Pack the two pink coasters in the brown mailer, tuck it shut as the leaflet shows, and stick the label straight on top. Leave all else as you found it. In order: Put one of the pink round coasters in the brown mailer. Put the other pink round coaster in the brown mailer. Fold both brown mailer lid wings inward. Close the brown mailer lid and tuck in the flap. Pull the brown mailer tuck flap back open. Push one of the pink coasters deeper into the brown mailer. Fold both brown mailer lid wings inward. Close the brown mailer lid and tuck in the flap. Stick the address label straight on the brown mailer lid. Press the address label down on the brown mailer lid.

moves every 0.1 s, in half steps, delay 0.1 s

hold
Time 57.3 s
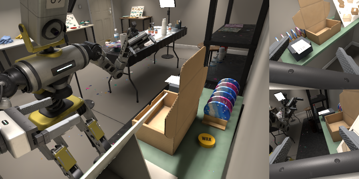C530 R453556335560514579579504439110e382605316 L512559461529519406411542481110e462613517

B503500505
B510500516
B515500524
B513500522
hold
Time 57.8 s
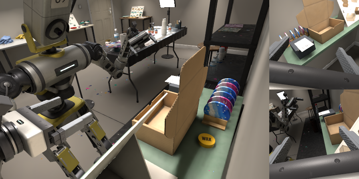C530 R461556335556514582582504443110e389605314 L514559465533519408412541477110e461613517

hold
hold
hold
hold
hold
R500504500 L500504500
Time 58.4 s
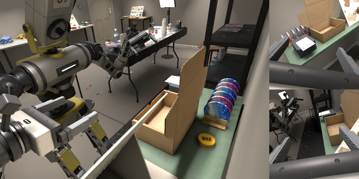C530 R462556336556513582582504444110e392605313 L514559465534519408412542476110e461613518

R500516500e500514500 L500516500e500514500
R500530500e500532500 L500532500e502532500
R500542500e500542500 L500542500e502542500
R501502496 L499498496
hold
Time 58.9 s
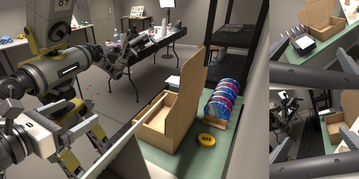C530 R462558336556514582582504444110e392607313 L514562465534518408412542476110e461615518

hold
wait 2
R498500500500500500500
Re483490492
Re470484487
Re468480486
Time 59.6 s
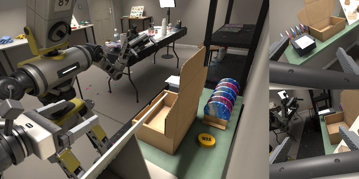C530 R462559336556514582582504443110e391607313 L514562465534519408412542476110e461616517

hold
hold
hold
hold
R509502504500502502500 L505518487516498493497
R521506509499504504495 L514534475532494485491
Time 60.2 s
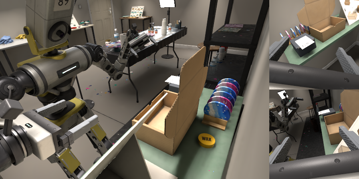C530 R462559336556514582582504443110e387604311 L514562465534519408412542476110e461615517

R533508516498506508500 L529544462546492470500
R540510522498506510496 L547546458554490455484
R544514525497510512500 L565532460556492437500
R547516527495512513495 L578510465555494424480
R547516529492514515500 L583482472550496417500
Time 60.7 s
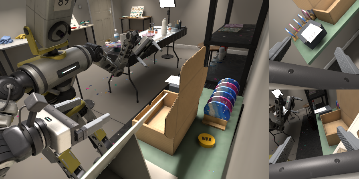C530 R471561340559519579579509439101e390603310 L524572456551540423433574494094e463610522

R544516531490514516493 L580462476545498412495
R540516532487518520500 L574444480543498412500
R536516531485520521495 L566430483541498411496
R529514525487522520500 L557418485541496411500e527468508
R522512520488522518495 L547412484541496411496e527466508
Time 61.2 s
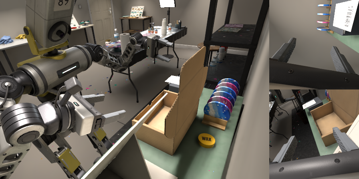C530 R482565349565537567567514427084e396596306 L544562450577518439503595532081e471603524

R515510514490524516500 L535408483541494411500e525468506
R512510511492524517495 L524408483541492411497e526470504
R511508507494524517500 L514410483543492412500
R511508507494524515495 L507418481545490414496
R509506504494524515500 L499426477546488416500
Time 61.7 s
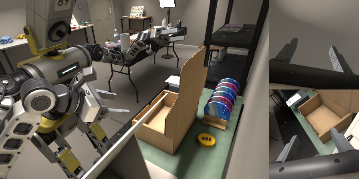C530 R486568352570553548547516413074e401589304 L553538445578477442561546564074e478593526

R508508502496524516496 L496436474548486417496
R508508500499526514500 L492448471550486419500
R510508502499528514496 L493460470552484420497
R510508502501530515500 L494474466553482422500
R510508500501530515496 L500490463557482425496
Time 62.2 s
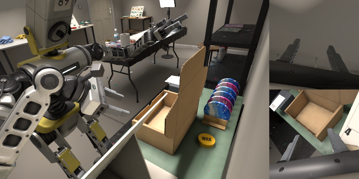C530 R489570353571564529523518404061e408584304 L552522438558453434556464575063e484585525

R510508500499530514500 L507506461560482428500
R512508501499530514496 L516518459562482430496
R514510501499532514500 L526534459565482435500
R514510503497532512496 L536546461566482439496
R511510505495532511500e540468513 L546558463569484444500
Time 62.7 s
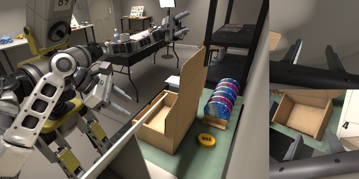C530 R492572353568573509493519402053e419578306 L555525427541463417501409541055e490574524

R511510505495532511496e536452513 L551568465570486448496
R513508505493536511500e535440510 L559576467574488454500
R512510509489538510495e541434518 L567586468579490459496
R510508509488536507500e542436522 L570590473582492464500
R510506509486534505500e539442528 L569594475585494469495e524484469
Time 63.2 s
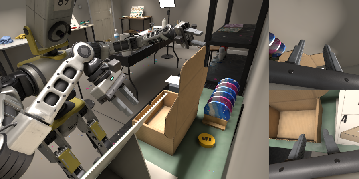C530 R495575355559579484461511409040e429566310 L569543418542504409455414475043e499566516

R506504508487528503500e531446526 L563590478590498476500e548478425
R504502507487520503500e523452524 L556586480594500483494e550470411
R503500503492512500500 L539574482589502488500
R500502502 L524558487582502492500
L509540490568502498500
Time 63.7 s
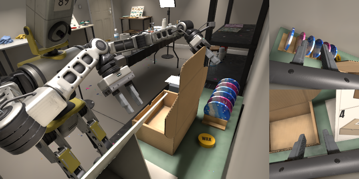C530 R497576357551577462441500419040e436553316 L585566413549560437442469425032e510558496

R500500500 L498524489551502502500
L495514495530502503500
hold
hold
hold
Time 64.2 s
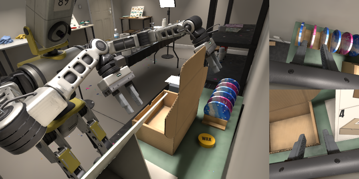C530 R497576357551577462441500420040e436553316 L585573411548580464440500420032e514551482

hold
hold
hold
L500500498
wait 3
R500502500 L498504500
R500514500e500508500 L498514500e500512500
R500528500e500524500 L500528500e500526500
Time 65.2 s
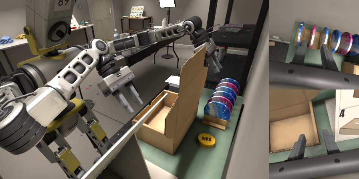C530 R497576357551577463441500420040e436553316 L585573411548580464440500420032e514552482

R500538500e500536500 L502538500e500536500
R500536500e500536500 L502536500e500536500
R500524500e501526502 L500524500e500526498
R500508500
hold
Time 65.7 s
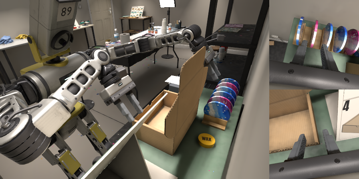C530 R497584357551577462441500420040e436561316 L585581411548580464440500420032e514559482

hold
hold
R513524489501500502500e489490493 L514526491502498499500
R526544477e484486490 L529548482
R531548472e486490491 L534556477
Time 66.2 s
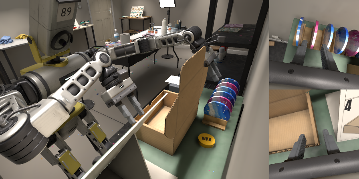C530 R499587355550578463441500420040e436560316 L587584410549580465441501420032e514560481

R528542478500500500500e493502494 L529546480
R520532484 L522534485
R515526487 L515526489
R508514494 L508512494
hold
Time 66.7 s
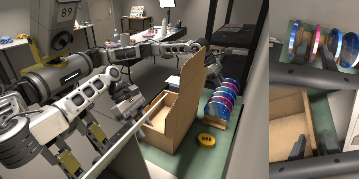C530 R505597351550578463440500420040e434561314 L593594405549580465441501419032e515564473

hold
R500500500500500500460 L500500500500500500468
hold
hold
hold
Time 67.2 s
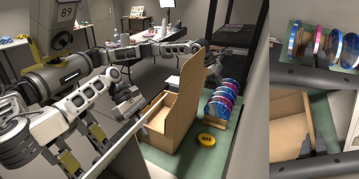C530 R505597351550578463441500420009e434561314 L593594405549580465441501419006e515565473

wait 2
L500496500
L500476500
L495452503
L478430515
L459418527
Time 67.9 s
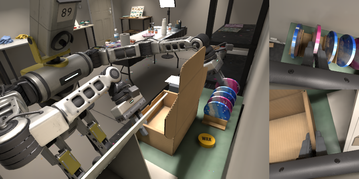C530 R505597350550578463441500420009e434561314 L593588406549580465441501419006e515562472

L439420531497500503500
L424432527496500509500
L410448518492500515500
L400460505491500521500
L394476488490502526500
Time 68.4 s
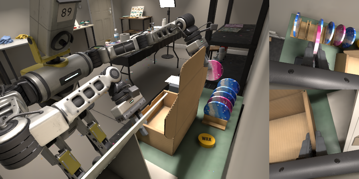C530 R505597351550578463440500420009e434561314 L574570412544581462441493419006e512556485

L392488469487502530500
L399504450484500533500
L406514435484500533500e506506485
L415522425484500533500e508506475
L420526420484500533500
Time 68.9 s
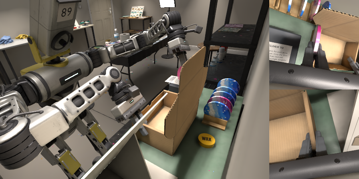C530 R505597351550578463441500420009e434561314 L547569400521584450446468422006e512556487

L425530419484502533500
L425528417484502531500
L427528417484500531500
L431528416484500531500
L445536417485500527500
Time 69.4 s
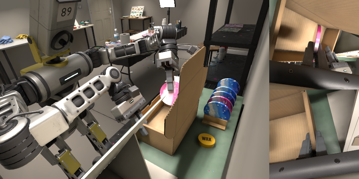C530 R505597351550578463440500420009e434561314 L528577378496579439459443429006e514561478

L461542419489500520500
L477554433493500511500
L487562450
L492562465
L492554473
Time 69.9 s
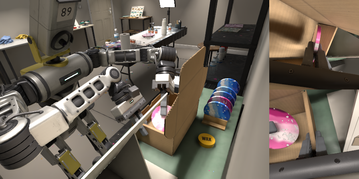C530 R505597351550578463441500420009e434561314 L520590360487574434467434433006e515569466

L492540482
L496528491500500500523
L501518504
L508510516500500500537
L513506522
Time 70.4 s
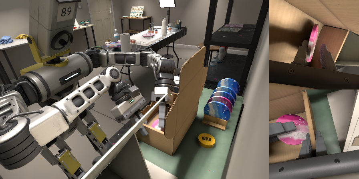C530 R505597350550578463441500420009e434561314 L519599358487574434467434433044e515574463

L513504524500500500522
L513506524
L511506521
L507504512
hold
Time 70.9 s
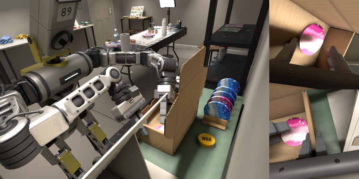C530 R505597351550578463441500420009e434561314 L522600364487573434467433433074e515575469

hold
hold
L500500500
hold
hold
L500498502
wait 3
L504476509
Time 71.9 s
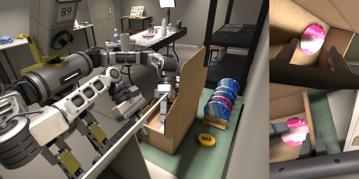C530 R505597351550578463441500420009e434561314 L522600364487574434467434433074e515575470

L507450522
L513426540500500498500
L522420554503500495490
L541430569508500485500
L557450581513500478483e495460540
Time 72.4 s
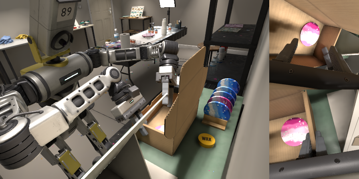C530 R505597351550578463441500420009e434561314 L526584374489575435465436432064e515569474

L568464588516502475500e492462541
L572470589517502473491
L574472589517500473500
R501498502 L576472590517500473492
R503482513 L578470586517502471500
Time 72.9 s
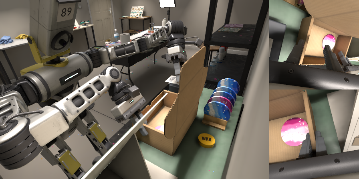C530 R505597351550578463441500420009e434561314 L544575397508584446451456425038e513560485

R499462529 L584468579517502471494
R482442541 L594466565517500471500
R460430550e503434521 L602466546517500471500
R449426552e488404524 L606466521517500473500
R445426549e474392525 L606470496514500477500
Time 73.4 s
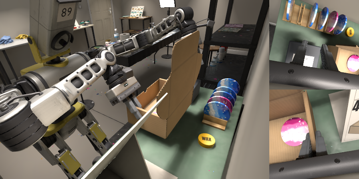C530 R499584360550578462441499420009e436553318 L569566415529587459442482420032e512554487

R439430533e457400519 L585490460513500478500
R429436512500496500500e445430499 L551514430511500478500
R425454478502492499500e430474467 L503534417508500483500
R426472448502490499500e415506441 L462550417
R429484428500490500500e404524435 L441558418501498496500
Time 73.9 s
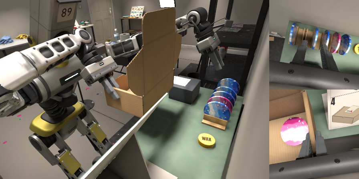C530 R482569362552578465444500417009e424533319 L582568402543584467440499420032e513550468

R433490427500490500500 L438558424
R445492438500492500500 L445548438
R460494452500494500500 L459536456
R477498474 L477520476500502500500
R492500490
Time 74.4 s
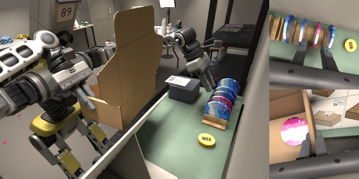C530 R467566347554578469451500413009e402540305 L568580386544584468441500419032e514556465

hold
hold
L512524491
L525546481
L530556478
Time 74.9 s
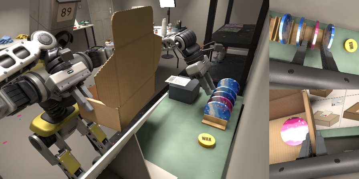C530 R467566346554578468450499413009e400541304 L569584384544584468440500420032e514557464

L525546481
L517534488
L512526491
L507514496
hold
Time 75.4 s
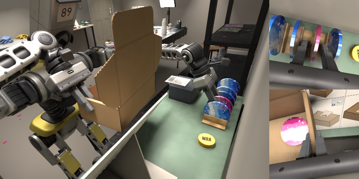C530 R467566346554578469450499413009e400541304 L575594380544584468440500420032e514562459

hold
L500500500500500500468
hold
hold
hold
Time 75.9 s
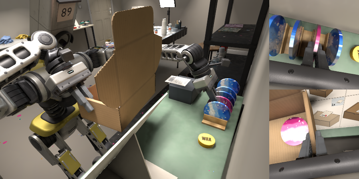C530 R467566346554578469450499413009e400541304 L575594380544584468440500420006e514562458

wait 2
L500496500
L500476500
L498450501
L485426511
R501500504 L474412523
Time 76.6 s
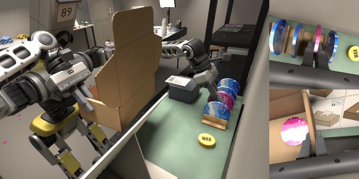C530 R467566346554578469450499413009e400541304 L574587380544584468440500420006e514560457

R515500522 L479406536
R531504544 L493410546
R548508567 L518418554
R561510582e590464554 L540428559
R571516584 L545434564500500502500
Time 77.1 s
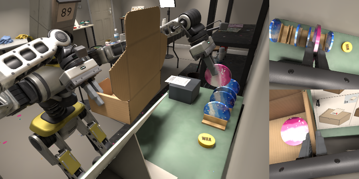C530 R475568357554578468450499413009e411537309 L573564391544584468440500420006e512549463

R573526573502502499500 L535442572497500505500
R578546537502504499500 L506460581491498512500
R580562500501508496500 L478486587487498520500
R576572473500510498500 L450510581486498525500
R571574461500510498500 L432528564485500529500
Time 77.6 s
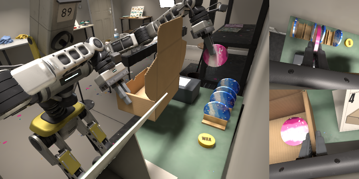C530 R495579367553578466446500416009e431536322 L575554412535586462442488420006e511545471

R565574458500510498500 L419538532483500531500e499540584
R556568462500508498500 L411544502482500533500e495538567
R535552475500504498500 L414544465484500531500
R513532489 L420542440485500527500
R503514497 L428540423486500523500
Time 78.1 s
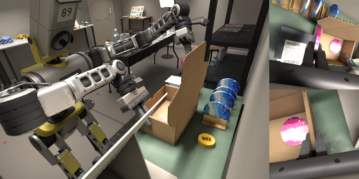C530 R508596360550578463441500419009e438547322 L554564414512585449449461423006e511555491

L435536419487500522500
L438534416489500520500
L438534414489500520500
L438534416489498520500
L437534418487498520500
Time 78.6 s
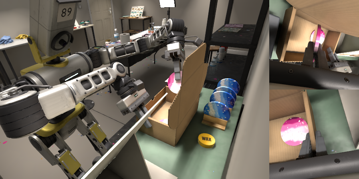C530 R509597359551578463441500419009e438548322 L537574392497580440458444428006e513561485

L437532418487500520500
L443534419490500518500
L462546434493500511500
L481560450
L492562465
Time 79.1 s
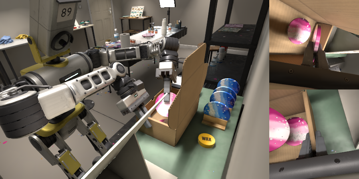C530 R508597359551578463441500419009e438548322 L524584372486573434467433433006e515568475

L492554473
L492540482
L496528491500500500523
L503518505
L510510517500500500531
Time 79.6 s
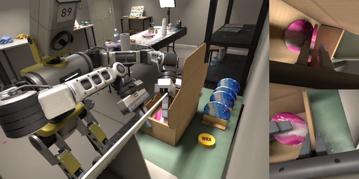C530 R509597359551578463441500419009e438548322 L523596366486573433467433433029e515573471

L513506524
L511506523500500500522
L511506523
L512504519
L507502512
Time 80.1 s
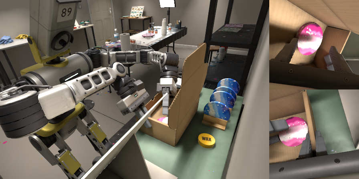C530 R509597359551578463441500419009e438548322 L526598372486573433467433433074e515575476

hold
L500500500
hold
R500500500500500500510 L501496502
R500498500500500500507 L502476511
R498494501500500500509 L505452522
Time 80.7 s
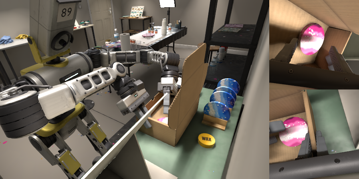C530 R509597359551578463441500419019e438548322 L526598373486573433467433433074e515575477

R492474506 L514426536499504496500
R488452507e490468506 L524414549500508492492
R493428503500494502500 L538422558500514484500
R502414492499488506506 L551442561499522477485
R516412477498480508500 L560456559498526473500
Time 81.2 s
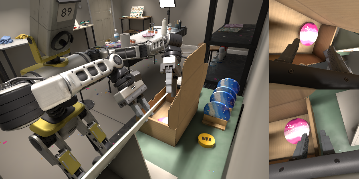C530 R507587360551578464442500419028e436543322 L531580384488574434459435436066e514568482

R525416465498476510503 L561462555496528472494
R530418460498472510500 L558466552497528470500
R532420460496470509500 L556468550499526471495
R529428464496470509500 L555470546499526471500
R524440469495468511504 L553474539499528471497
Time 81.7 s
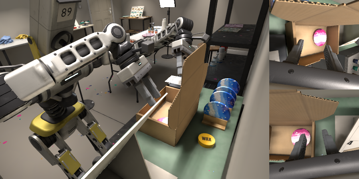C530 R513565352551582473462494408037e431537321 L547569399491575435430449451048e514563485

R523452472495468511500 L546476531499528471500
R520462478497468512500 L543478527497526470500
R517474481497468512500 L539482519497526470500
R514484485496468509500 L536486513499526471500
R511494488496468509500 L532486503499526471500
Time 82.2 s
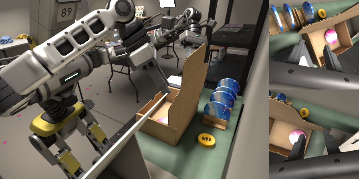C530 R519552345548587486491489401041e433535324 L559563407494576435409469472045e514559481

R509498490497468512500 L529488499497526470500
R508502492497468512500 L528492496497526470500
R507506496495468511500 L525492491499528471500
R506506493495468511500 L523492489499526471500
R508506494498468510500 L523494489499526471500
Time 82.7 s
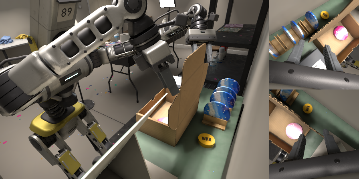C530 R521552342542591496521486403041e437536327 L567560407498575434400495497045e514555475

R505504495498474508500 L520496492497522477500
R505504497498482508500 L514496495498516483500
R502500499499490504500 L507498497498508489500
R500500500
hold
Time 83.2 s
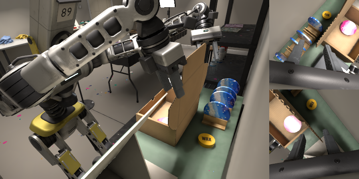C530 R523553341535594503542487410041e441536331 L571559405501574433402514514045e513552470

hold
R506516501498500500500 L493522486
R511532505498500500495 L486542474500500500491
R515548506 L483550467
R513550507500500500492 L482544471500500500492
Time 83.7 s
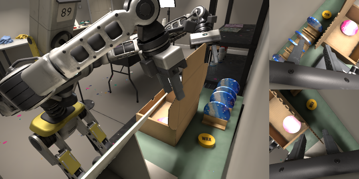C530 R523556342535593502542486410036e441538330 L570564402501574433402514514036e514556472

R502536511 L476530488
R491518514500500500490 L472516506500500500490
R479506518 L465506518
R477504519500500500491 L463506518500500502491
R482504516500500500482 L470506514500500502482
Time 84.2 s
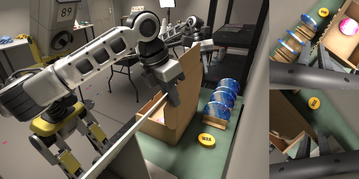C530 R523564345535593502542486410018e440542326 L563570401502574433402514514018e514563480

R489502512 L477504509e496502526
R495502505502506500500 L488502506500494500500
R497500503502514499500 L491500502500488502500
R499500506502526499500 L490502500497476503500
R498500508503534497500 L487502501495466503500
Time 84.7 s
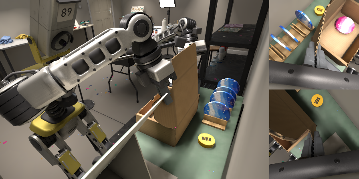C530 R520565348536593501538487409002e438542324 L557571403504574433401514510002e513565487

R498502508505538495500 L484502500495462503500
R498502508505540497500 L484502498495460505500
R501500506505540497500 L484502496495460505500
R500500508505540497500 L485502494495462503500
R501500506505540497500 L485502494495462503500
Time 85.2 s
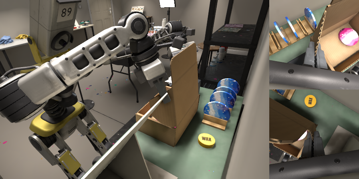C530 R520565349538592493505490401002e438540325 L554572402525571434404510475002e511566495

R501500506505540497500 L485502492495462505500
R503500507505540497500 L487500493495462505500
R502500509505540497500 L487500493495462503500
R503502507505538497500 L488500491495460503500
R503502507505538497500 L488502489495460505500
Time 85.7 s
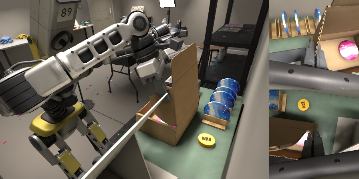C530 R520565351536592483469495405002e439538329 L550572401544570444418505442002e511565495

R503500505505540497500 L489500487495462505500
R503502507503538495500 L488502489493464503500
R495506511497532485500e493486503 L485506494487468493500
R486510517489524477500 L482514500481476483500
R479514520484514472500 L482520506479486477500
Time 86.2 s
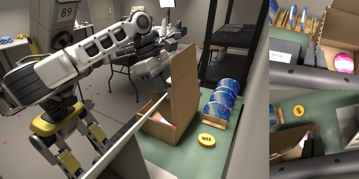C530 R520566353535590473439501421002e441536333 L547573398561566457443499418002e512563489

R477518519480504471500 L486522509478496472500
R477520517476496472500 L489524512481504469500
R478522515475492474500e490496491 L491524512483508467500e480530551
R481522512474490478500 L493524513486512470500
R484520508477488482500 L496520509490512473500
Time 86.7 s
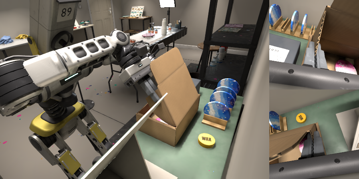C530 R514570358556570456437502422002e436533328 L543579401576538448445497417002e509571500

R488512506486492489500 L497512505496508483500
hold
hold
hold
R502502500500500500524
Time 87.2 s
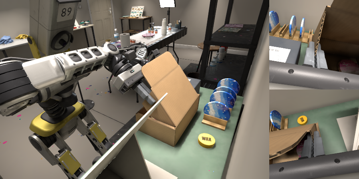C530 R512572359564560453441499419002e434533327 L542581402577525441439501421002e506575506

hold
R500500500
hold
R490490506
R477478517
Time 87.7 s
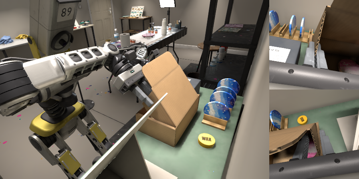C530 R512572359564560453442499419026e434533327 L542581402577526442439501421002e506575505

R465460527500494502509
R462442532500484508500
R467436527501476513520
R477438521503468515500
R484442517502466517513
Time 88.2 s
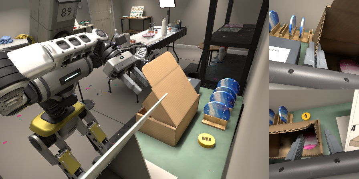C530 R504561366566563460450496413048e429528326 L542581402577526442439501421002e506575505

R488442516502466517500
R490444516503466515512
R491446514503466515500
R495452513502464517511
R501456513502464517500
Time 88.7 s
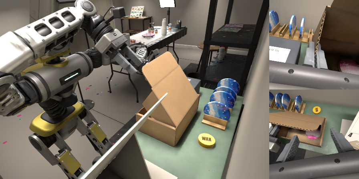C530 R500546370565574482480493402073e424526324 L542581402577526442439501421002e506575505

R512466511502466517509
R525474508503466515500
R542488504503466515504
R564506500503466515500
R583522497501468515500
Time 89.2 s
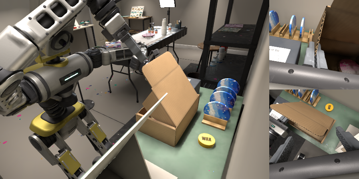C530 R505537372555583504513495401097e429527327 L542581402577526442439501421002e506575505

R594534493501470513500
R585542497502472511500
R562548506501472506500
R531548517499470504500
R502548527500466502500
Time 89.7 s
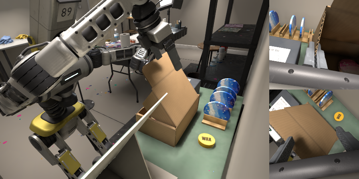C530 R525546372542589519541500409097e444534339 L542581402577526442439501421002e506575505

R486550532500462500500
R484558531498462500500
R492562525498462500500
R502564517498460500500
R513560507503466505492
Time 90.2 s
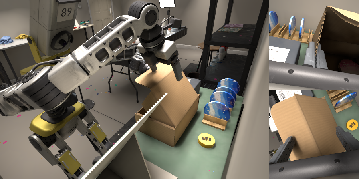C530 R524560380533589531568500427097e447543336 L542581402577524441439501421002e506575506

R519556498509478512500
R521548490514488520487
R519544488515496524500
R513532489514500520500
R506520493
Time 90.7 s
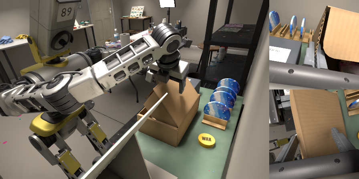C530 R528572379514588546580517442077e454550344 L542581402578526442440502420002e506575505

hold
hold
hold
L498500500500500502522
hold
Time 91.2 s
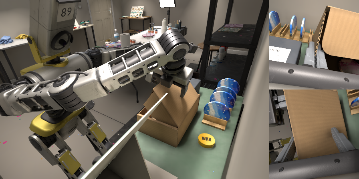C530 R529574379512587549579522443077e455551346 L542581402578526442440502420002e506575505

hold
L500498500
L490496508
L472490522
L457474533500502498506
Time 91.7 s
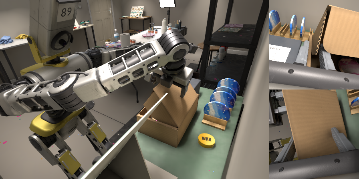C530 R529574379511587549579522443078e455551346 L540581403577526442440501420024e506575506

L454460539505506497500
R500508500496502499500 L473444527512510491519
R500518500491502494500 L504428507518516484500
R500534502485504486500 L519430496519524480505
R495550505478504480500 L519446507518526477500
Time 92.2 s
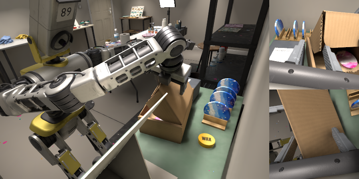C530 R528572379515586548580518443079e454550344 L535571409574530439434516427048e502570512

R489562510473504475500 L512462517518524477500
R491568510471504473500 L511468525516522477500
R493574513476502472500 L508474529516522477500
R497578512478502472500 L510484537518522477500
R496572509492500484507 L515494542520520478500
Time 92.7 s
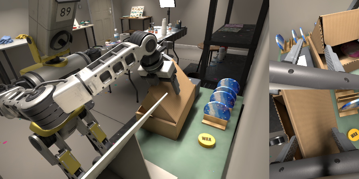C530 R525576381540588525579481442078e447551331 L535568412563532430424542450051e496568520

R494562507513498507500 L520498548522518478500
R495552505526498522507 L520506554523516479500
R490516508528498523500 L502520535525522481504
R483510510524500522505 L498520534525522481500
R485516511520500521500 L500522535527522482500
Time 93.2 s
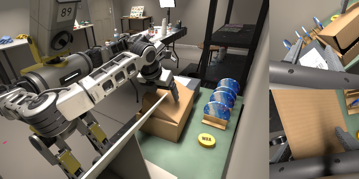C530 R523583383532589532581491441100e447555329 L537570423556536425427564476052e485568530

R490522508514500518500 L501524533527522482500
R492528506 L501524533525522479500
R495530505 L500524535525522479500
R497530503 L500522535527522482500
L502522535527522482500
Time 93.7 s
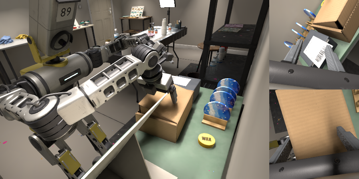C530 R521585384528589537581499441101e447558328 L536576432548545424438578506052e477568535

R500524502 L502524535525524481500
R500510502 L501522531523520483500
R500484502 L502518525520516486500
R499454487507510506471 L502512517512510491500
R495430462509520498500
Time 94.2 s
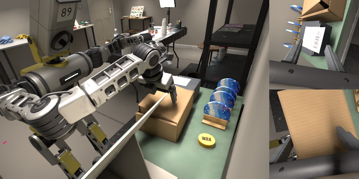C530 R521583384526589538581501441099e447557329 L536581440542553426453582532052e472569537

R492428439509530490460e458468459 L498500501502502500500
R492438428509534486470
R491450432509532488467
R492460445509524490500
R496476466506516493500
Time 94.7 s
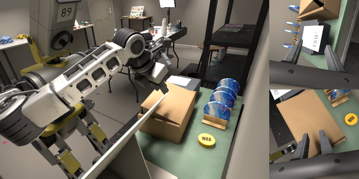C530 R519567368544583535562500422024e437551320 L536581441541554426454582534052e472569537

R499490485
hold
R500500500
hold
R502508511
R504518534500496500500
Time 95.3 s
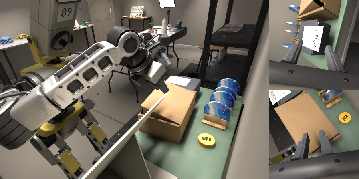C530 R519565365547581535558500419024e434551317 L536581441541554427454582534052e472569537

R510532562500490500500
R513544585498488500500
R511550587498488500500
R508554572500490500500
R504552544
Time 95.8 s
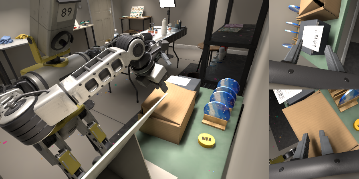C530 R521574382545581537565500424024e441553322 L536581441541554427454582534052e472569537

R499548520
R497540505500498498500
R498538501
R500534500
R498534500
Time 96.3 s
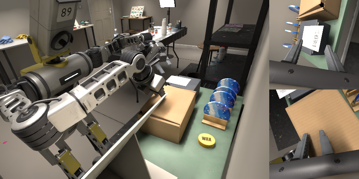C530 R521585388544580539567500426024e443559323 L536581441541554427454582534052e472569537

R498536500
hold
R500534500
hold
hold
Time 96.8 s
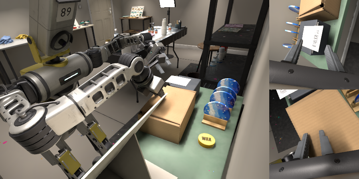C530 R521585388546579541566500425024e442560322 L536581441541554426454582534052e472568537

hold
hold
hold
hold
hold
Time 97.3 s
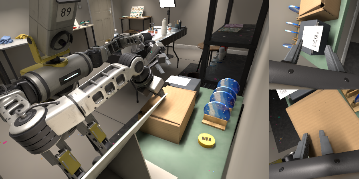C530 R521585388546579541567500425024e442560322 L536581441541554427454582534052e472569537

hold
hold
hold
hold
hold
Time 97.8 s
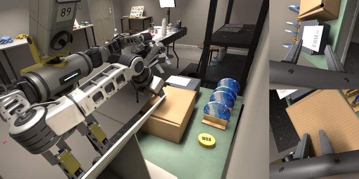C530 R521585388546579541567500425024e442560322 L536581441541554426454582534052e472569537

R500518500 L496502489499494506500
R500498500 L490504481497488512492
R500470500 L480504471494482517500
R498442500498502501500 L475502465493478521487
R494438490500512500500 L472502463492476525500
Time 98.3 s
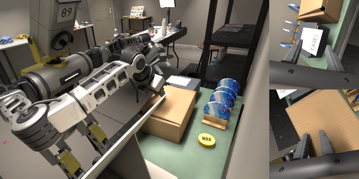C530 R521583388544581540567500425024e443558323 L534581437543555429445579528052e474569536

R489456479504524501495 L472504463494476525482
R486478470506532499500 L470506462494476525500
R485492466506534499500 L470506462492476525491
R483502465506536499500 L470504462492476525500
R483502467506538499494e483496486 L470504462492476525495e545488465
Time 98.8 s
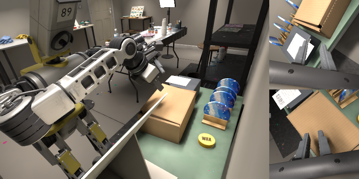C530 R518573382552579532549503413019e438552320 L526582427545561434425565509028e484568530

R483502467506536499500e472484481 L472506463494476525500
R483502467506536499500 L472506463495476523495
R482502465506538499500 L470506462494476525500
R482504465508538502496 L470504462492476525495
R483502465508536500500 L470504462492476525500
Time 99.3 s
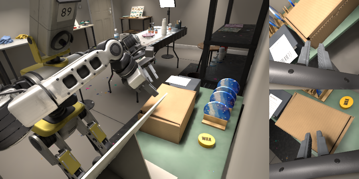C530 R514573373561578517517508402013e431549315 L518584417544567441412547488018e496565520

R483502465506536499500 L470506462492476525496
R482502465506536501500 L470506462494476525500
R481502467506536501492 L470504462495476523492
R481506467506538499500 L470504460493476523500
R481512467506536499500 L472506461492476525500
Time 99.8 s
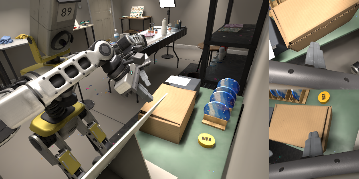C530 R509574364564577501484515402000e426547312 L510585407541573445410525466000e506562504

R484528474504530501500 L477510456494476525500e523486438
R490542483504524501500 L485512451495476523500
R496546493502514500500 L494510454493480519500
R500538500 L502510464494486515500
R501522502 L503506478498492510500
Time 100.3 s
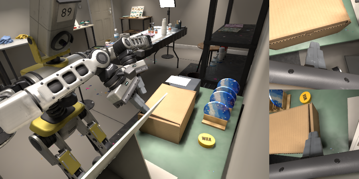C530 R506582358562577488460519410000e425549311 L505587395537578449416504446000e512559488

R501508502500500500500
hold
hold
hold
R500504502499498498500 L504502501
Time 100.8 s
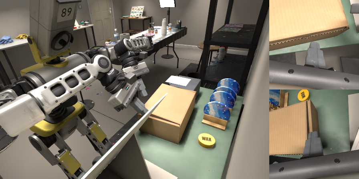C530 R506584359562577488460519410000e425550311 L506588392535579450418500443000e513560485

R501508506497498495500e498496500 L506506499
R500512508495498495500 L510508500
R502512509495496495500 L514508501
R501518506 L515508499
R500516502499500498500 L513506497
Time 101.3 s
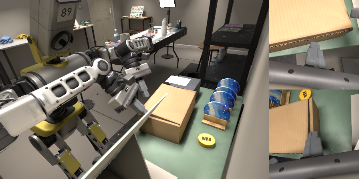C530 R506587360566574487463517409000e425550311 L508589392535579450418500443000e513561486

R500514500 L509504496
R500516500 L507502497
L507502496
L510500494
L507500496
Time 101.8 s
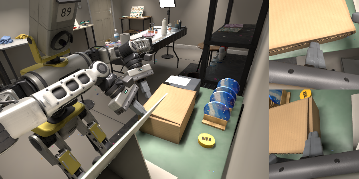C530 R506588360567573486463518409000e425551310 L511590391535579450418500443000e513562486

L507498496
L505494497
L505488497
L505480497
L505474495
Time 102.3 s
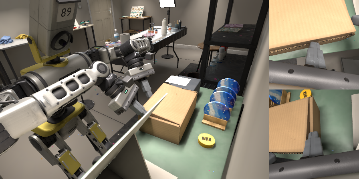C530 R506588360567573486463518409000e425551310 L511588391535579450418500443000e513561486

L508468494
L512462493
L514456491
L517452490
L524450487
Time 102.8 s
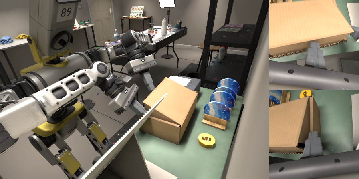C530 R506588360567573486463518409000e425551310 L514578390535579450418500443000e513557484

L531446483
L536446480e496472481
L540452477
L548456472
L552460471
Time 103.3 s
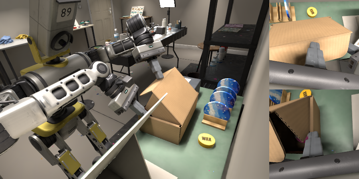C530 R506588360567573486463518409000e425552310 L522564385535579450418500443000e512551478

L555466468
L557472468499500498500
L561478467
L564484466
L565492466
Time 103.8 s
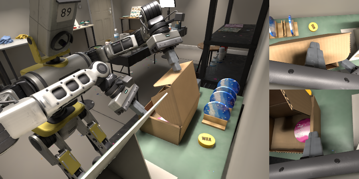C530 R506588360568572487463518409000e426552310 L535554376535578449417500444000e512547469

L565500468
L560508471
L555512476
L545514482
L531516491
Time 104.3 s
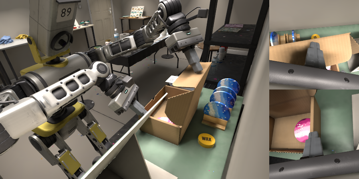C530 R506588360568572487463518409000e426552310 L549553368535578448417499444000e510545457

L505510503
L482504516
L465498527
L458494531
L466486531
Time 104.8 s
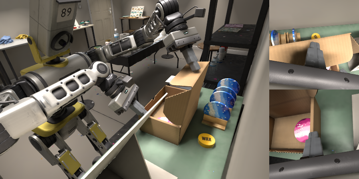C530 R506588360568573487463518409000e426552310 L545552371536578448418500443000e510545459

L479476528
L486470525
L486468523
L492480515
hold
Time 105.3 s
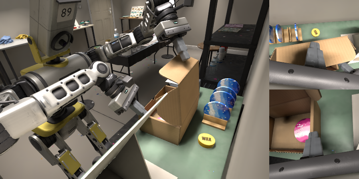C530 R506588360567573487463518409000e425552310 L540545378536578449418500443000e510542465

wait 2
L500502500
hold
L499500512500502500510
L499498533500506500509
L497494559500510498513
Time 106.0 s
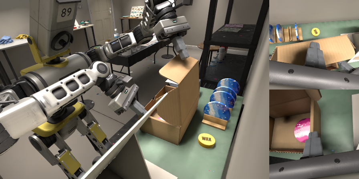C530 R506588360567573487463518409000e425551310 L539545379535578449417500444009e510542466

L493492581499514496500
L495494593499518496513
L500502597499520496500
L512518587499522496507
L530538573499524496500
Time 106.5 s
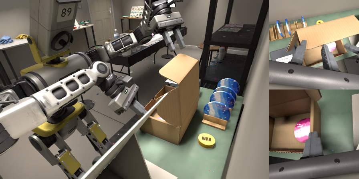C530 R506588360567573487463518409000e425552310 L538543400531577444411503455035e510547485

L547556554499526496500
L557568536499524496500
L557574511499518496500
L548578487501512496500e503532505
L534572469500508498500e506524493
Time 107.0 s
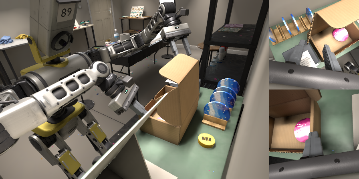C530 R506588360567573487463518409000e425552310 L549558413522574437404507475042e509560498

L521556464
L513540470500500500488
L507522481
L502510490
hold
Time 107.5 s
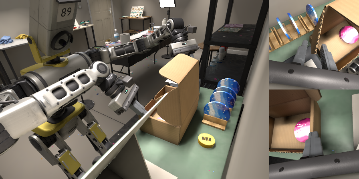C530 R506588360567573487463518409000e425551310 L555571406520574436403508478030e511564495

L502502499
L502500499500500500470
hold
L500502498
hold
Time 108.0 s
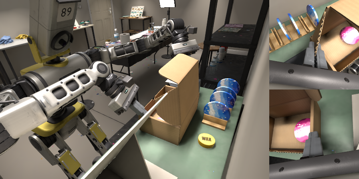C530 R506588361567573487463518409000e426551310 L555571405521574437403508478002e511564495

hold
hold
R500512498
R499502498 L501500496504502507500
R500490500 L506498493507502514500
R506478508496500507500 L509496490510500519500
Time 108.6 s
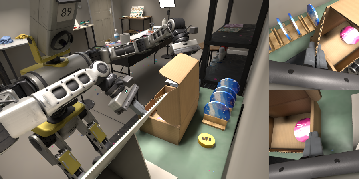C530 R506588360567573487463517409000e425551310 L556571405519576438403506478002e511564494

R516470520491500510500 L511496490512500519500
R527480535486502517500 L510498492510500517500
R535494545480502522500 L508500494507500514500
R533502543481500520500 L505502497504500509500
R523502532486500515500
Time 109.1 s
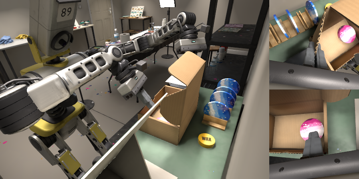C530 R512583368556580477461501408000e436545321 L558569403508583445403495478002e513559483

R512500517492502508500
hold
hold
hold
hold
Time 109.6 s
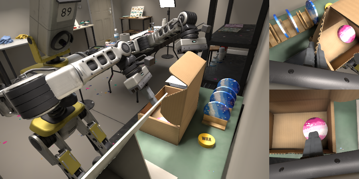C530 R514583372551581473460494408000e442542329 L558569403508583445403495478002e513558482

R502514499501500502500
R505530497503500505500
R507546497504500509500
R509552498505500514500
R511552496510502521500
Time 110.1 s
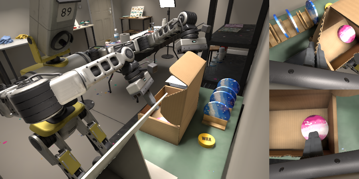C530 R515590371547584474460494408000e444545329 L558569403508583445403495478002e513558482

R512548494510502527500
R509542496508502527500
R506536499507502524500
R504530499504502517500
R502524499502500511500
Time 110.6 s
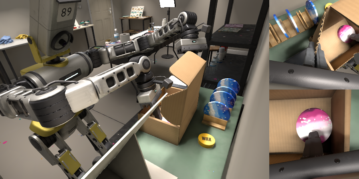C530 R518602370527594480460492409000e449552333 L558569403508583445403495478002e513558482

R500518498501500504500
R502512500
R505508503
R509508506
R516508510
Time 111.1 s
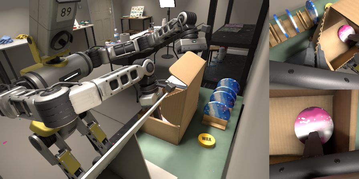C530 R518604371524595481460492409000e450554334 L558569403508583445403495478002e513558482

R518508510
R520508513
R522508513
R520508513
R514508509
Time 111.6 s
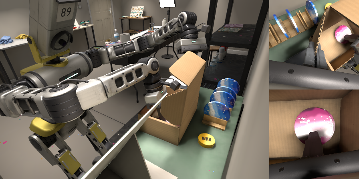C530 R523604373524595481460491409000e453554339 L558569403508583445403495478002e513558482

hold
hold
R504508501
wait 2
R507508506
R512508509
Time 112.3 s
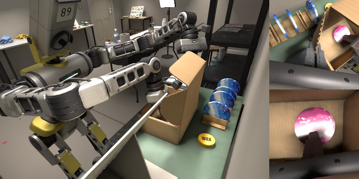C530 R524604374524595481460491409000e454555341 L558569403508583445403495478002e513558482

R517508514500502500500
R518508519
R520508519500504500500
R520508519
R519508517500502500500
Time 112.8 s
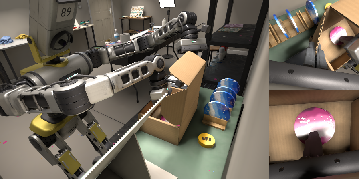C530 R528604378523595480458491410000e456555347 L558569403508583445403495478002e513558482

R515506514
R506500508499500498500
R497488505497500493500
R483472502496498483500
R471456499494494474500
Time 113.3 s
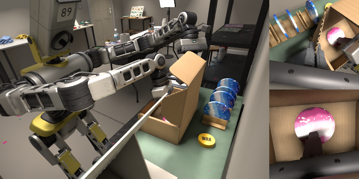C530 R529602381526594478457491410000e457555350 L558569403508583445403495478002e513558482

R462448495491492469500
R456442494491492467500
R448432484496488472500e445454436
R443424470503484478519
R448426449505482489500
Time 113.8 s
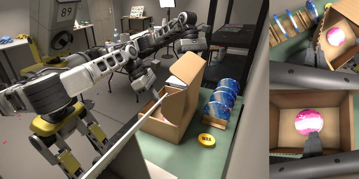C530 R518587378553582478464498407000e447544335 L558569403508583445403495478002e513558482

R457434430505480497533
R468440419503476503500
R477440414503474505506
R495440417503470505500
R514440423505468505500
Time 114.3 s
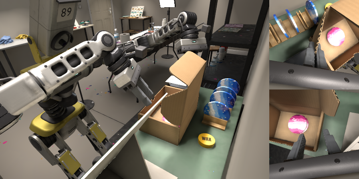C530 R508569358557582492484502401042e428542316 L558569403508583445403495478002e513558482

R524452440505472505500
R524466458503478503500
R515482479500486502500
hold
hold
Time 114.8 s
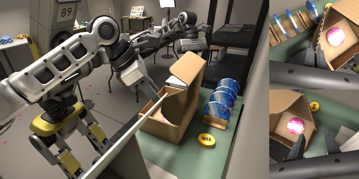C530 R513559347555583506505504400042e425544313 L558569403508583445403495478002e513558482

hold
R515516499500498500500
R527532500502496500500
R533544501
R530544503500500500488
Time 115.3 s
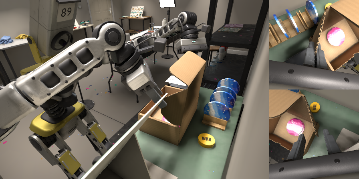C530 R516564347554584508506505400042e426545313 L558569403508583445403495478002e513558482

R520532501
R512518501500500500463
hold
R501504502
R501504502
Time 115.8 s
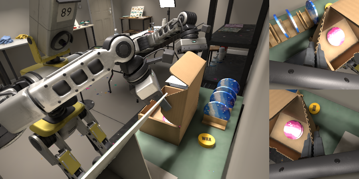C530 R520569347555584507506504400002e429548314 L558569403508583445403495478002e513558482

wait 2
R501504502502500500500
R501504506500506498500 L494504499498492500500
R500504510497514495500 L488506499497482497500
R496506516496522493500 L484506500495474495500
R496506518496526493500 L482506498496470493500
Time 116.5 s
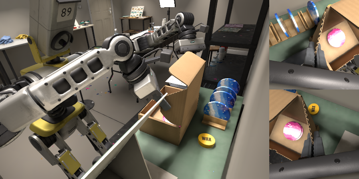C530 R520569348556583502501503400002e429547314 L557569403514582445404497471002e513559485

R498506518496528493500 L480508497496466493500
R498506518496530491500e505478514 L481508495493464494500
R498506518496530491500 L481508495493464494500
R498506518496530491500 L481508493493464494500
R500508518496532489500 L481508493491462494500
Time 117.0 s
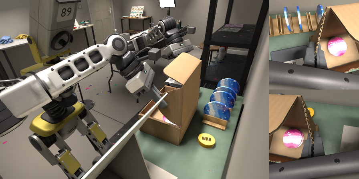C530 R519571352561577482474499403002e430543317 L552570402537577449418502443002e511560492

R500508518496532489500 L481508493491462494500
R500506516498530489500 L483508492491462496500
R501508515498530489500 L483508492489464495500
R496512516494528482500 L483512494486470489500
R492516517489522477500 L482516500481478483500
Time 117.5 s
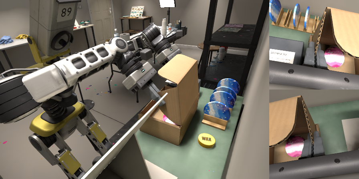C530 R519572356561569462447500415002e436539324 L547572401559569459443500418002e512559491

R488520516486512472500 L482522506479488477500
R487522511480504471500 L486524509480496473500e491528537
R486524509478496470500 L487526511481504469500e486528544
R485524505475492474500 L489526512485508468500
R485524503476490478500 L491524512488512471500
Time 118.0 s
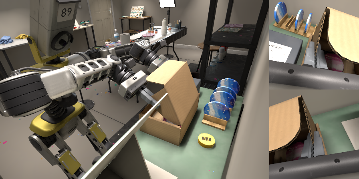C530 R516577360572545447440503420002e440540327 L543577402577545455451497413002e510566497

R489520502477490482500 L495522511492512473500
R494512501486492489500 L496514507495508485500
hold
R500500500500500500500 L498502500500500500500
L500502498
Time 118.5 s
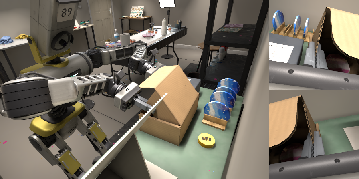C530 R513581360581526448446499416002e440542327 L542581404580526446444501417002e506572505

hold
R500500500500500500522
hold
hold
hold
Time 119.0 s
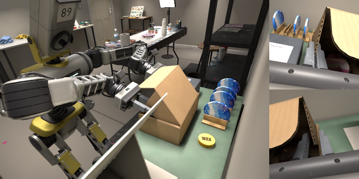C530 R513581360581526448446499416024e440542327 L542581404580526446444501417002e506572505

R496500501e499492504
R479494511e498484508
R460486523500500502508e494468515
R445472541501494504500e483440527
R440458554500488508522e474434525 L500500500
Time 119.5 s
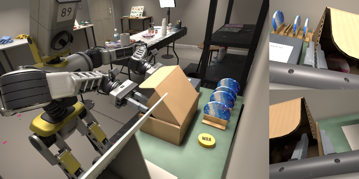C530 R507579364581526448447499415032e440538329 L542581404580525446444501417002e506572505

R446446563498480516500e468446513
R460438567499474520517e463458502
R468434566499472522500
R473438563499470522512
R483448554499470522500
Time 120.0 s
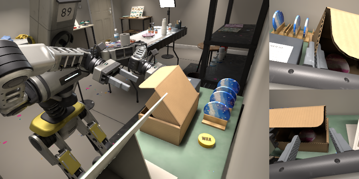C530 R495564381585539466466491406080e431524332 L542581404580526446444501417002e506572505

R492456541499470522508
R503466531499468522500
R511474523499468522505
R519484515499470522500
R525490508499470522503
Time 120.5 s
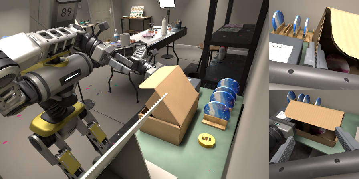C530 R495554390582556489497486401093e426523328 L542581404580526446444501417002e506572505

R531496501499470522500
R536498494499470522500
R542502489499470522500
R542506485499470520500
R545510484499470520500
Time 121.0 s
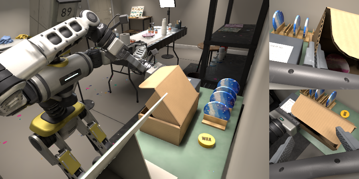C530 R504554389568572509526487404096e429530324 L542581404580526446444501417002e506572505

R547512482497470520500
R547512482497470522500
R545510482499468522500
R546510480499468522500
R546512480497470520500
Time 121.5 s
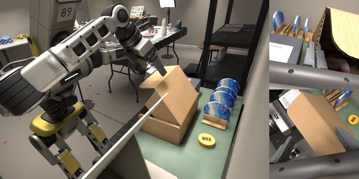C530 R516556384547584525554495416096e438538327 L542581404580526446444501417002e506572505

R540520487498468516500
R533528491500466510500
R528538496499466504500
R525546500500466502494
R521544499503474505500
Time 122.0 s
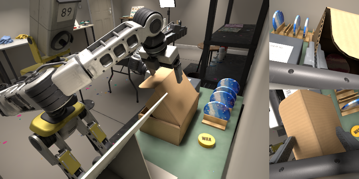C530 R525564382528589536577501437097e448543337 L542581404580526446444501417002e506572505

R520538494508484510490
R518534494510494517500
R516530492512500519494
R512524494512500517500
R508518494509500512500 L500500500500502502500
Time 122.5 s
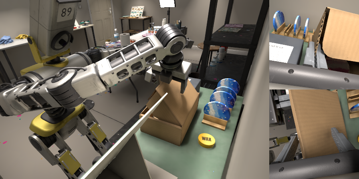C530 R529573381512588546582517446077e455549347 L542581404581526447444502417002e506572505

R505512497
hold
hold
R500506500500502502500 L500500500500500502512
hold
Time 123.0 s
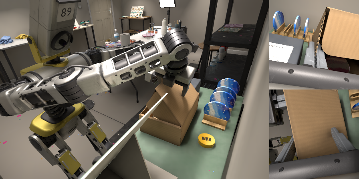C530 R530574380509587549582521447077e457549353 L542581404580525446444502417002e506572505

L498500500500502502500
R501504502
L499498498
hold
L496498501
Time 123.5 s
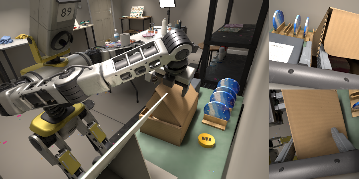C530 R530574380509587549582522446077e457549353 L542582404580526446444501417014e506572505

L481492510504502507500
L465486525509506514500
R501506502 L450478538517510516500
R499508504 L446482547521512515500
R497512505495500495500 L465488537523516505500
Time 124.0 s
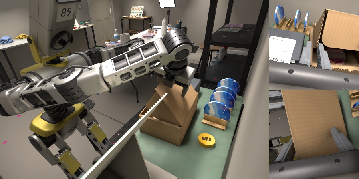C530 R530574380509587549582522446077e457549353 L534578410574538445440503420014e503568510

R494516507491500488500 L490496524522520493503
R492522508487500478500 L506500518523524483500
R488528509482502473500 L510500519521524480500
R486530509480502471500 L510500521521524480500
R488532507480500471500 L508500520521524480505
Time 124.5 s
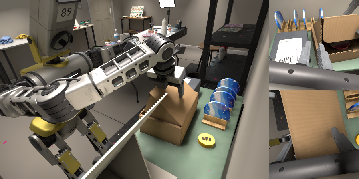C530 R528579382525589538583500445077e451552337 L532577417567543440427525436017e496567520

R490532506480500471500e471498458 L507500522521524480500
R490530506483500476508 L505500522521526480504
R490520508496498493500 L505502522522526478500
R488508509509498514512 L507504522522524478504
R485504511516500526500 L507506524521524480500
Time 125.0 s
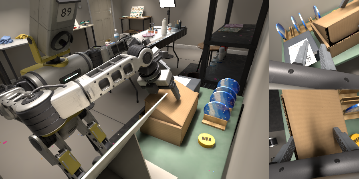C530 R525584383541587528582478446095e445552327 L533577422561543433422549461030e487568528

R483504512518500529500 L506504526523524481505
R485508511515500524500 L504504526523524479500
R490508508509500514500 L506506526522526478505
R495480503504500507500 L504508528521526480500
R500446500 L506506528521524480504
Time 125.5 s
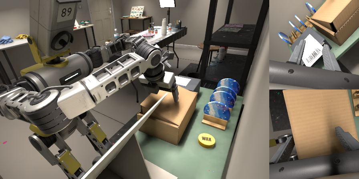C530 R523584385526589537583498445095e447554330 L534578429553546429428568490040e480569533

R522446487497500495500 L504506528522524478500
R541482475494500490500 L504506528522524478508
R535524475494500492500 L504508528523526479500
R515548489 L506508528523524481500
R500550498 L505506524519522482500
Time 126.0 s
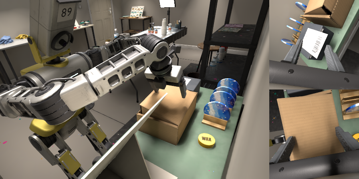C530 R529580381530589535583494445095e449551334 L535580437547551428443580520052e474569536

R498542501 L504506517513516487500
R500532500 L502504511508510492500
R500524500 L501502504
R500514500
R500510500
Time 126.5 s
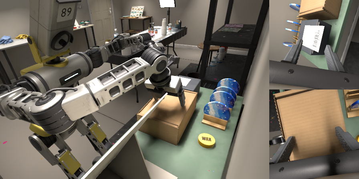C530 R528588381530589535583493445094e449556332 L536581440544554428453582532052e472569537

hold
hold
R500492500
R500470500498500500491
R497438495501504496500
R491422486505508497475
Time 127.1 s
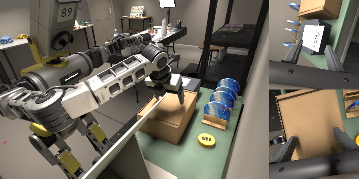C530 R528584381530589535583494445085e449555332 L536581440544554428452582532052e472569537

R486428472509516496500
R480450461511522496476
R476462453514526495500
R474466453515528495487
R479472460514524495500
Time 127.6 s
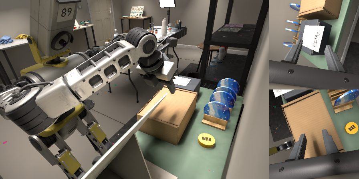C530 R524569372540584537571497430025e442549325 L536581440544554428453582532052e472569537

R485478470511518496500
R492488482506510499500
R496496493502504500500
hold
hold
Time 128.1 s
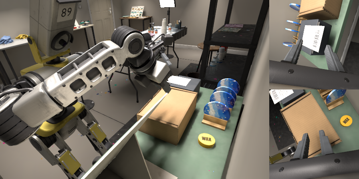C530 R521565366546581537562500422024e435549318 L536581440544554428452582532052e472569537

L508514483502500500500
L518528467
L521530464
L515522473
L510514482
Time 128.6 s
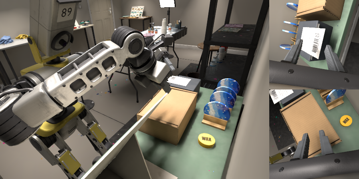C530 R521565366546581537562500422024e435549318 L539586434543554428452581533052e477569535

L509510488
L506506493
L501502496
hold
L498500500500500500460
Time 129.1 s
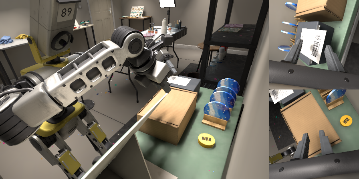C530 R521565366546581537563500422024e435549318 L541588432544554428452582533052e481569533

L500500500500500500460
L500500500500500500465
hold
L503508497
hold
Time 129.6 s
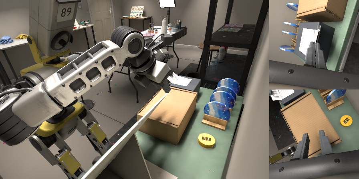C530 R521565366546581537563500422024e435549318 L541587432544554428453582532000e480569533

hold
hold
L503508497
L503498497
L502484499
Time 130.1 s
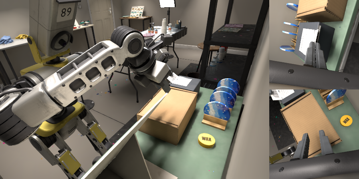C530 R520565366546581537563500422024e435549318 L541587432544554428453582533000e480569533

L500458498
L499438498
L492424492
L487422476
L480448446500498500500e544478463
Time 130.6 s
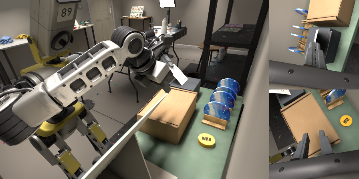C530 R521565366546581537563500422024e435549318 L540573431543554428452581533000e484568531

L476480418e552472455
L471498405e557472441
L471502403500498500500e558478436
L471502405e557478425
L471502403
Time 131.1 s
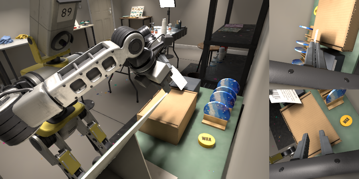C530 R521565366546581537563500422024e435549318 L533568408545555429452581532000e498562517

L471502403498498500500
L472502407
L475502422
L483500443
L491500469
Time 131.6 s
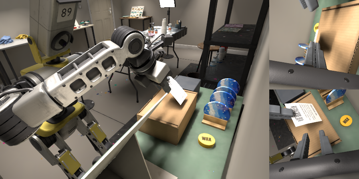C530 R521565366546581537563500422024e435549318 L526569385545554429451582531000e510556495

hold
hold
hold
L495510503500498500500
L493520504500496500500
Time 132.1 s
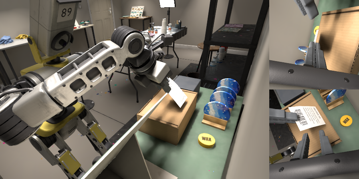C530 R521565366546581537563500422024e435549318 L526569383546554429451582531000e511556491

L495524505
R502502500 L497522503
R508510508 L495522503
R517522516 L493522504
R527536525 L490522508
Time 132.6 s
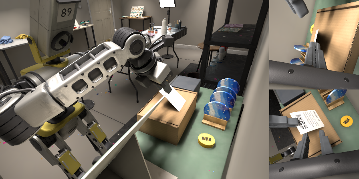C530 R522566367546581537563500422024e436550319 L524575384547554430451582530000e511558492

R532544532 L488524507
R535548535 L488528507
R535548535 L490530506e499508506
R533548532 L493528504e499504506
R530548530 L495524503
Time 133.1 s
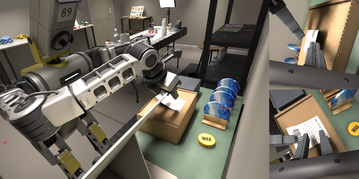C530 R530578376545581537563500422024e443554324 L521582385547554430451582530000e511561494

R520538519 L497520503
R508526508 L498516501
R501518502
R500518500 L500504500
R500516498
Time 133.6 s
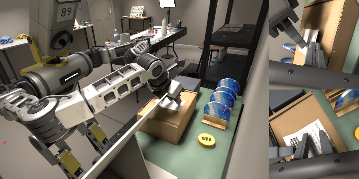C530 R534587379546581537563500422024e446558327 L520586386547554430451582530000e511563494

R500512498 L500500500500500500512
L500498500
R500510500 L500496500
L498496501
L490498508
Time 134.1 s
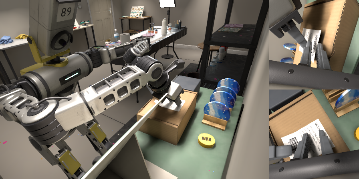C530 R534587379547580537563500422024e446559327 L521585386547554430451582530012e511563494

L476498515
R500508500 L469496526
R500496500 L472490551500502500500
R495484503 L480482577502506500512
R481478512 L498474580502518500500
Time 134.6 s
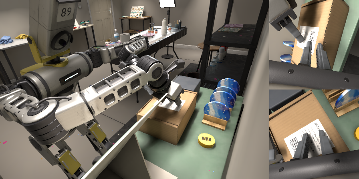C530 R534587379546581537563500422024e446559327 L514584395546554430451582531013e509563500

R466482523 L515472567502530500510
R464500522 L525470559500534500500
R471516520500498500500 L526470557498534500506
R483524512 L522474548498528500500
R493524504 L517482535500522500500
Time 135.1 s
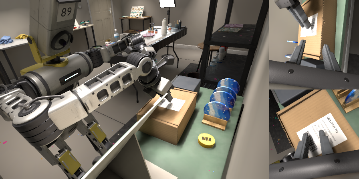C530 R526586384546581537563500422024e443557324 L518576412527554420461582542040e492565523

R500516500 L508492518500514500500
R500506498 L503498505
R500486498
R495460495500502502513e495470503
R478434480500512500500
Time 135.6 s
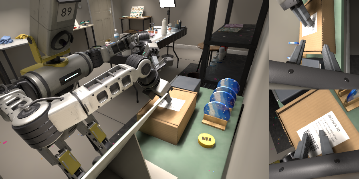C530 R526586384546581537563500422025e443558323 L520574415520554418465582545040e489566526

R458426461500524498515
R445428446503530497500
R439434443503530497508
R448448451502526499500
R461462464500520498500
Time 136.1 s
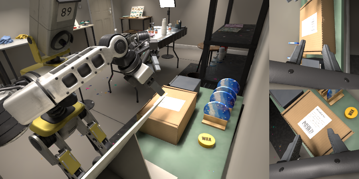C530 R514568373555579527544500410060e431547316 L520574415520554418465582545040e489566526

R480480481500512500500
hold
R500500500
hold
hold
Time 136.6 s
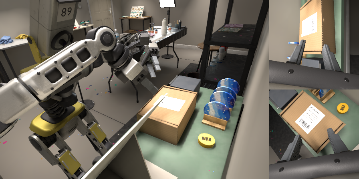C530 R510564369557579523537500407060e426544313 L520574415520554418465582545040e489566526

hold
hold
hold
hold
hold
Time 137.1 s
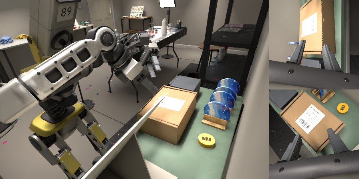C530 R510564369557579523537500407060e426544313 L520574415520554418465582545040e489566526

hold
hold
hold
hold
hold
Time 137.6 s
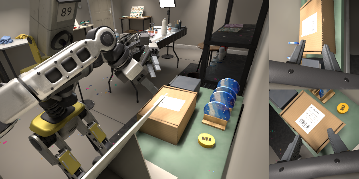C530 R510564369557579523537500407060e426544313 L520574415520554418465582545040e489566526

done
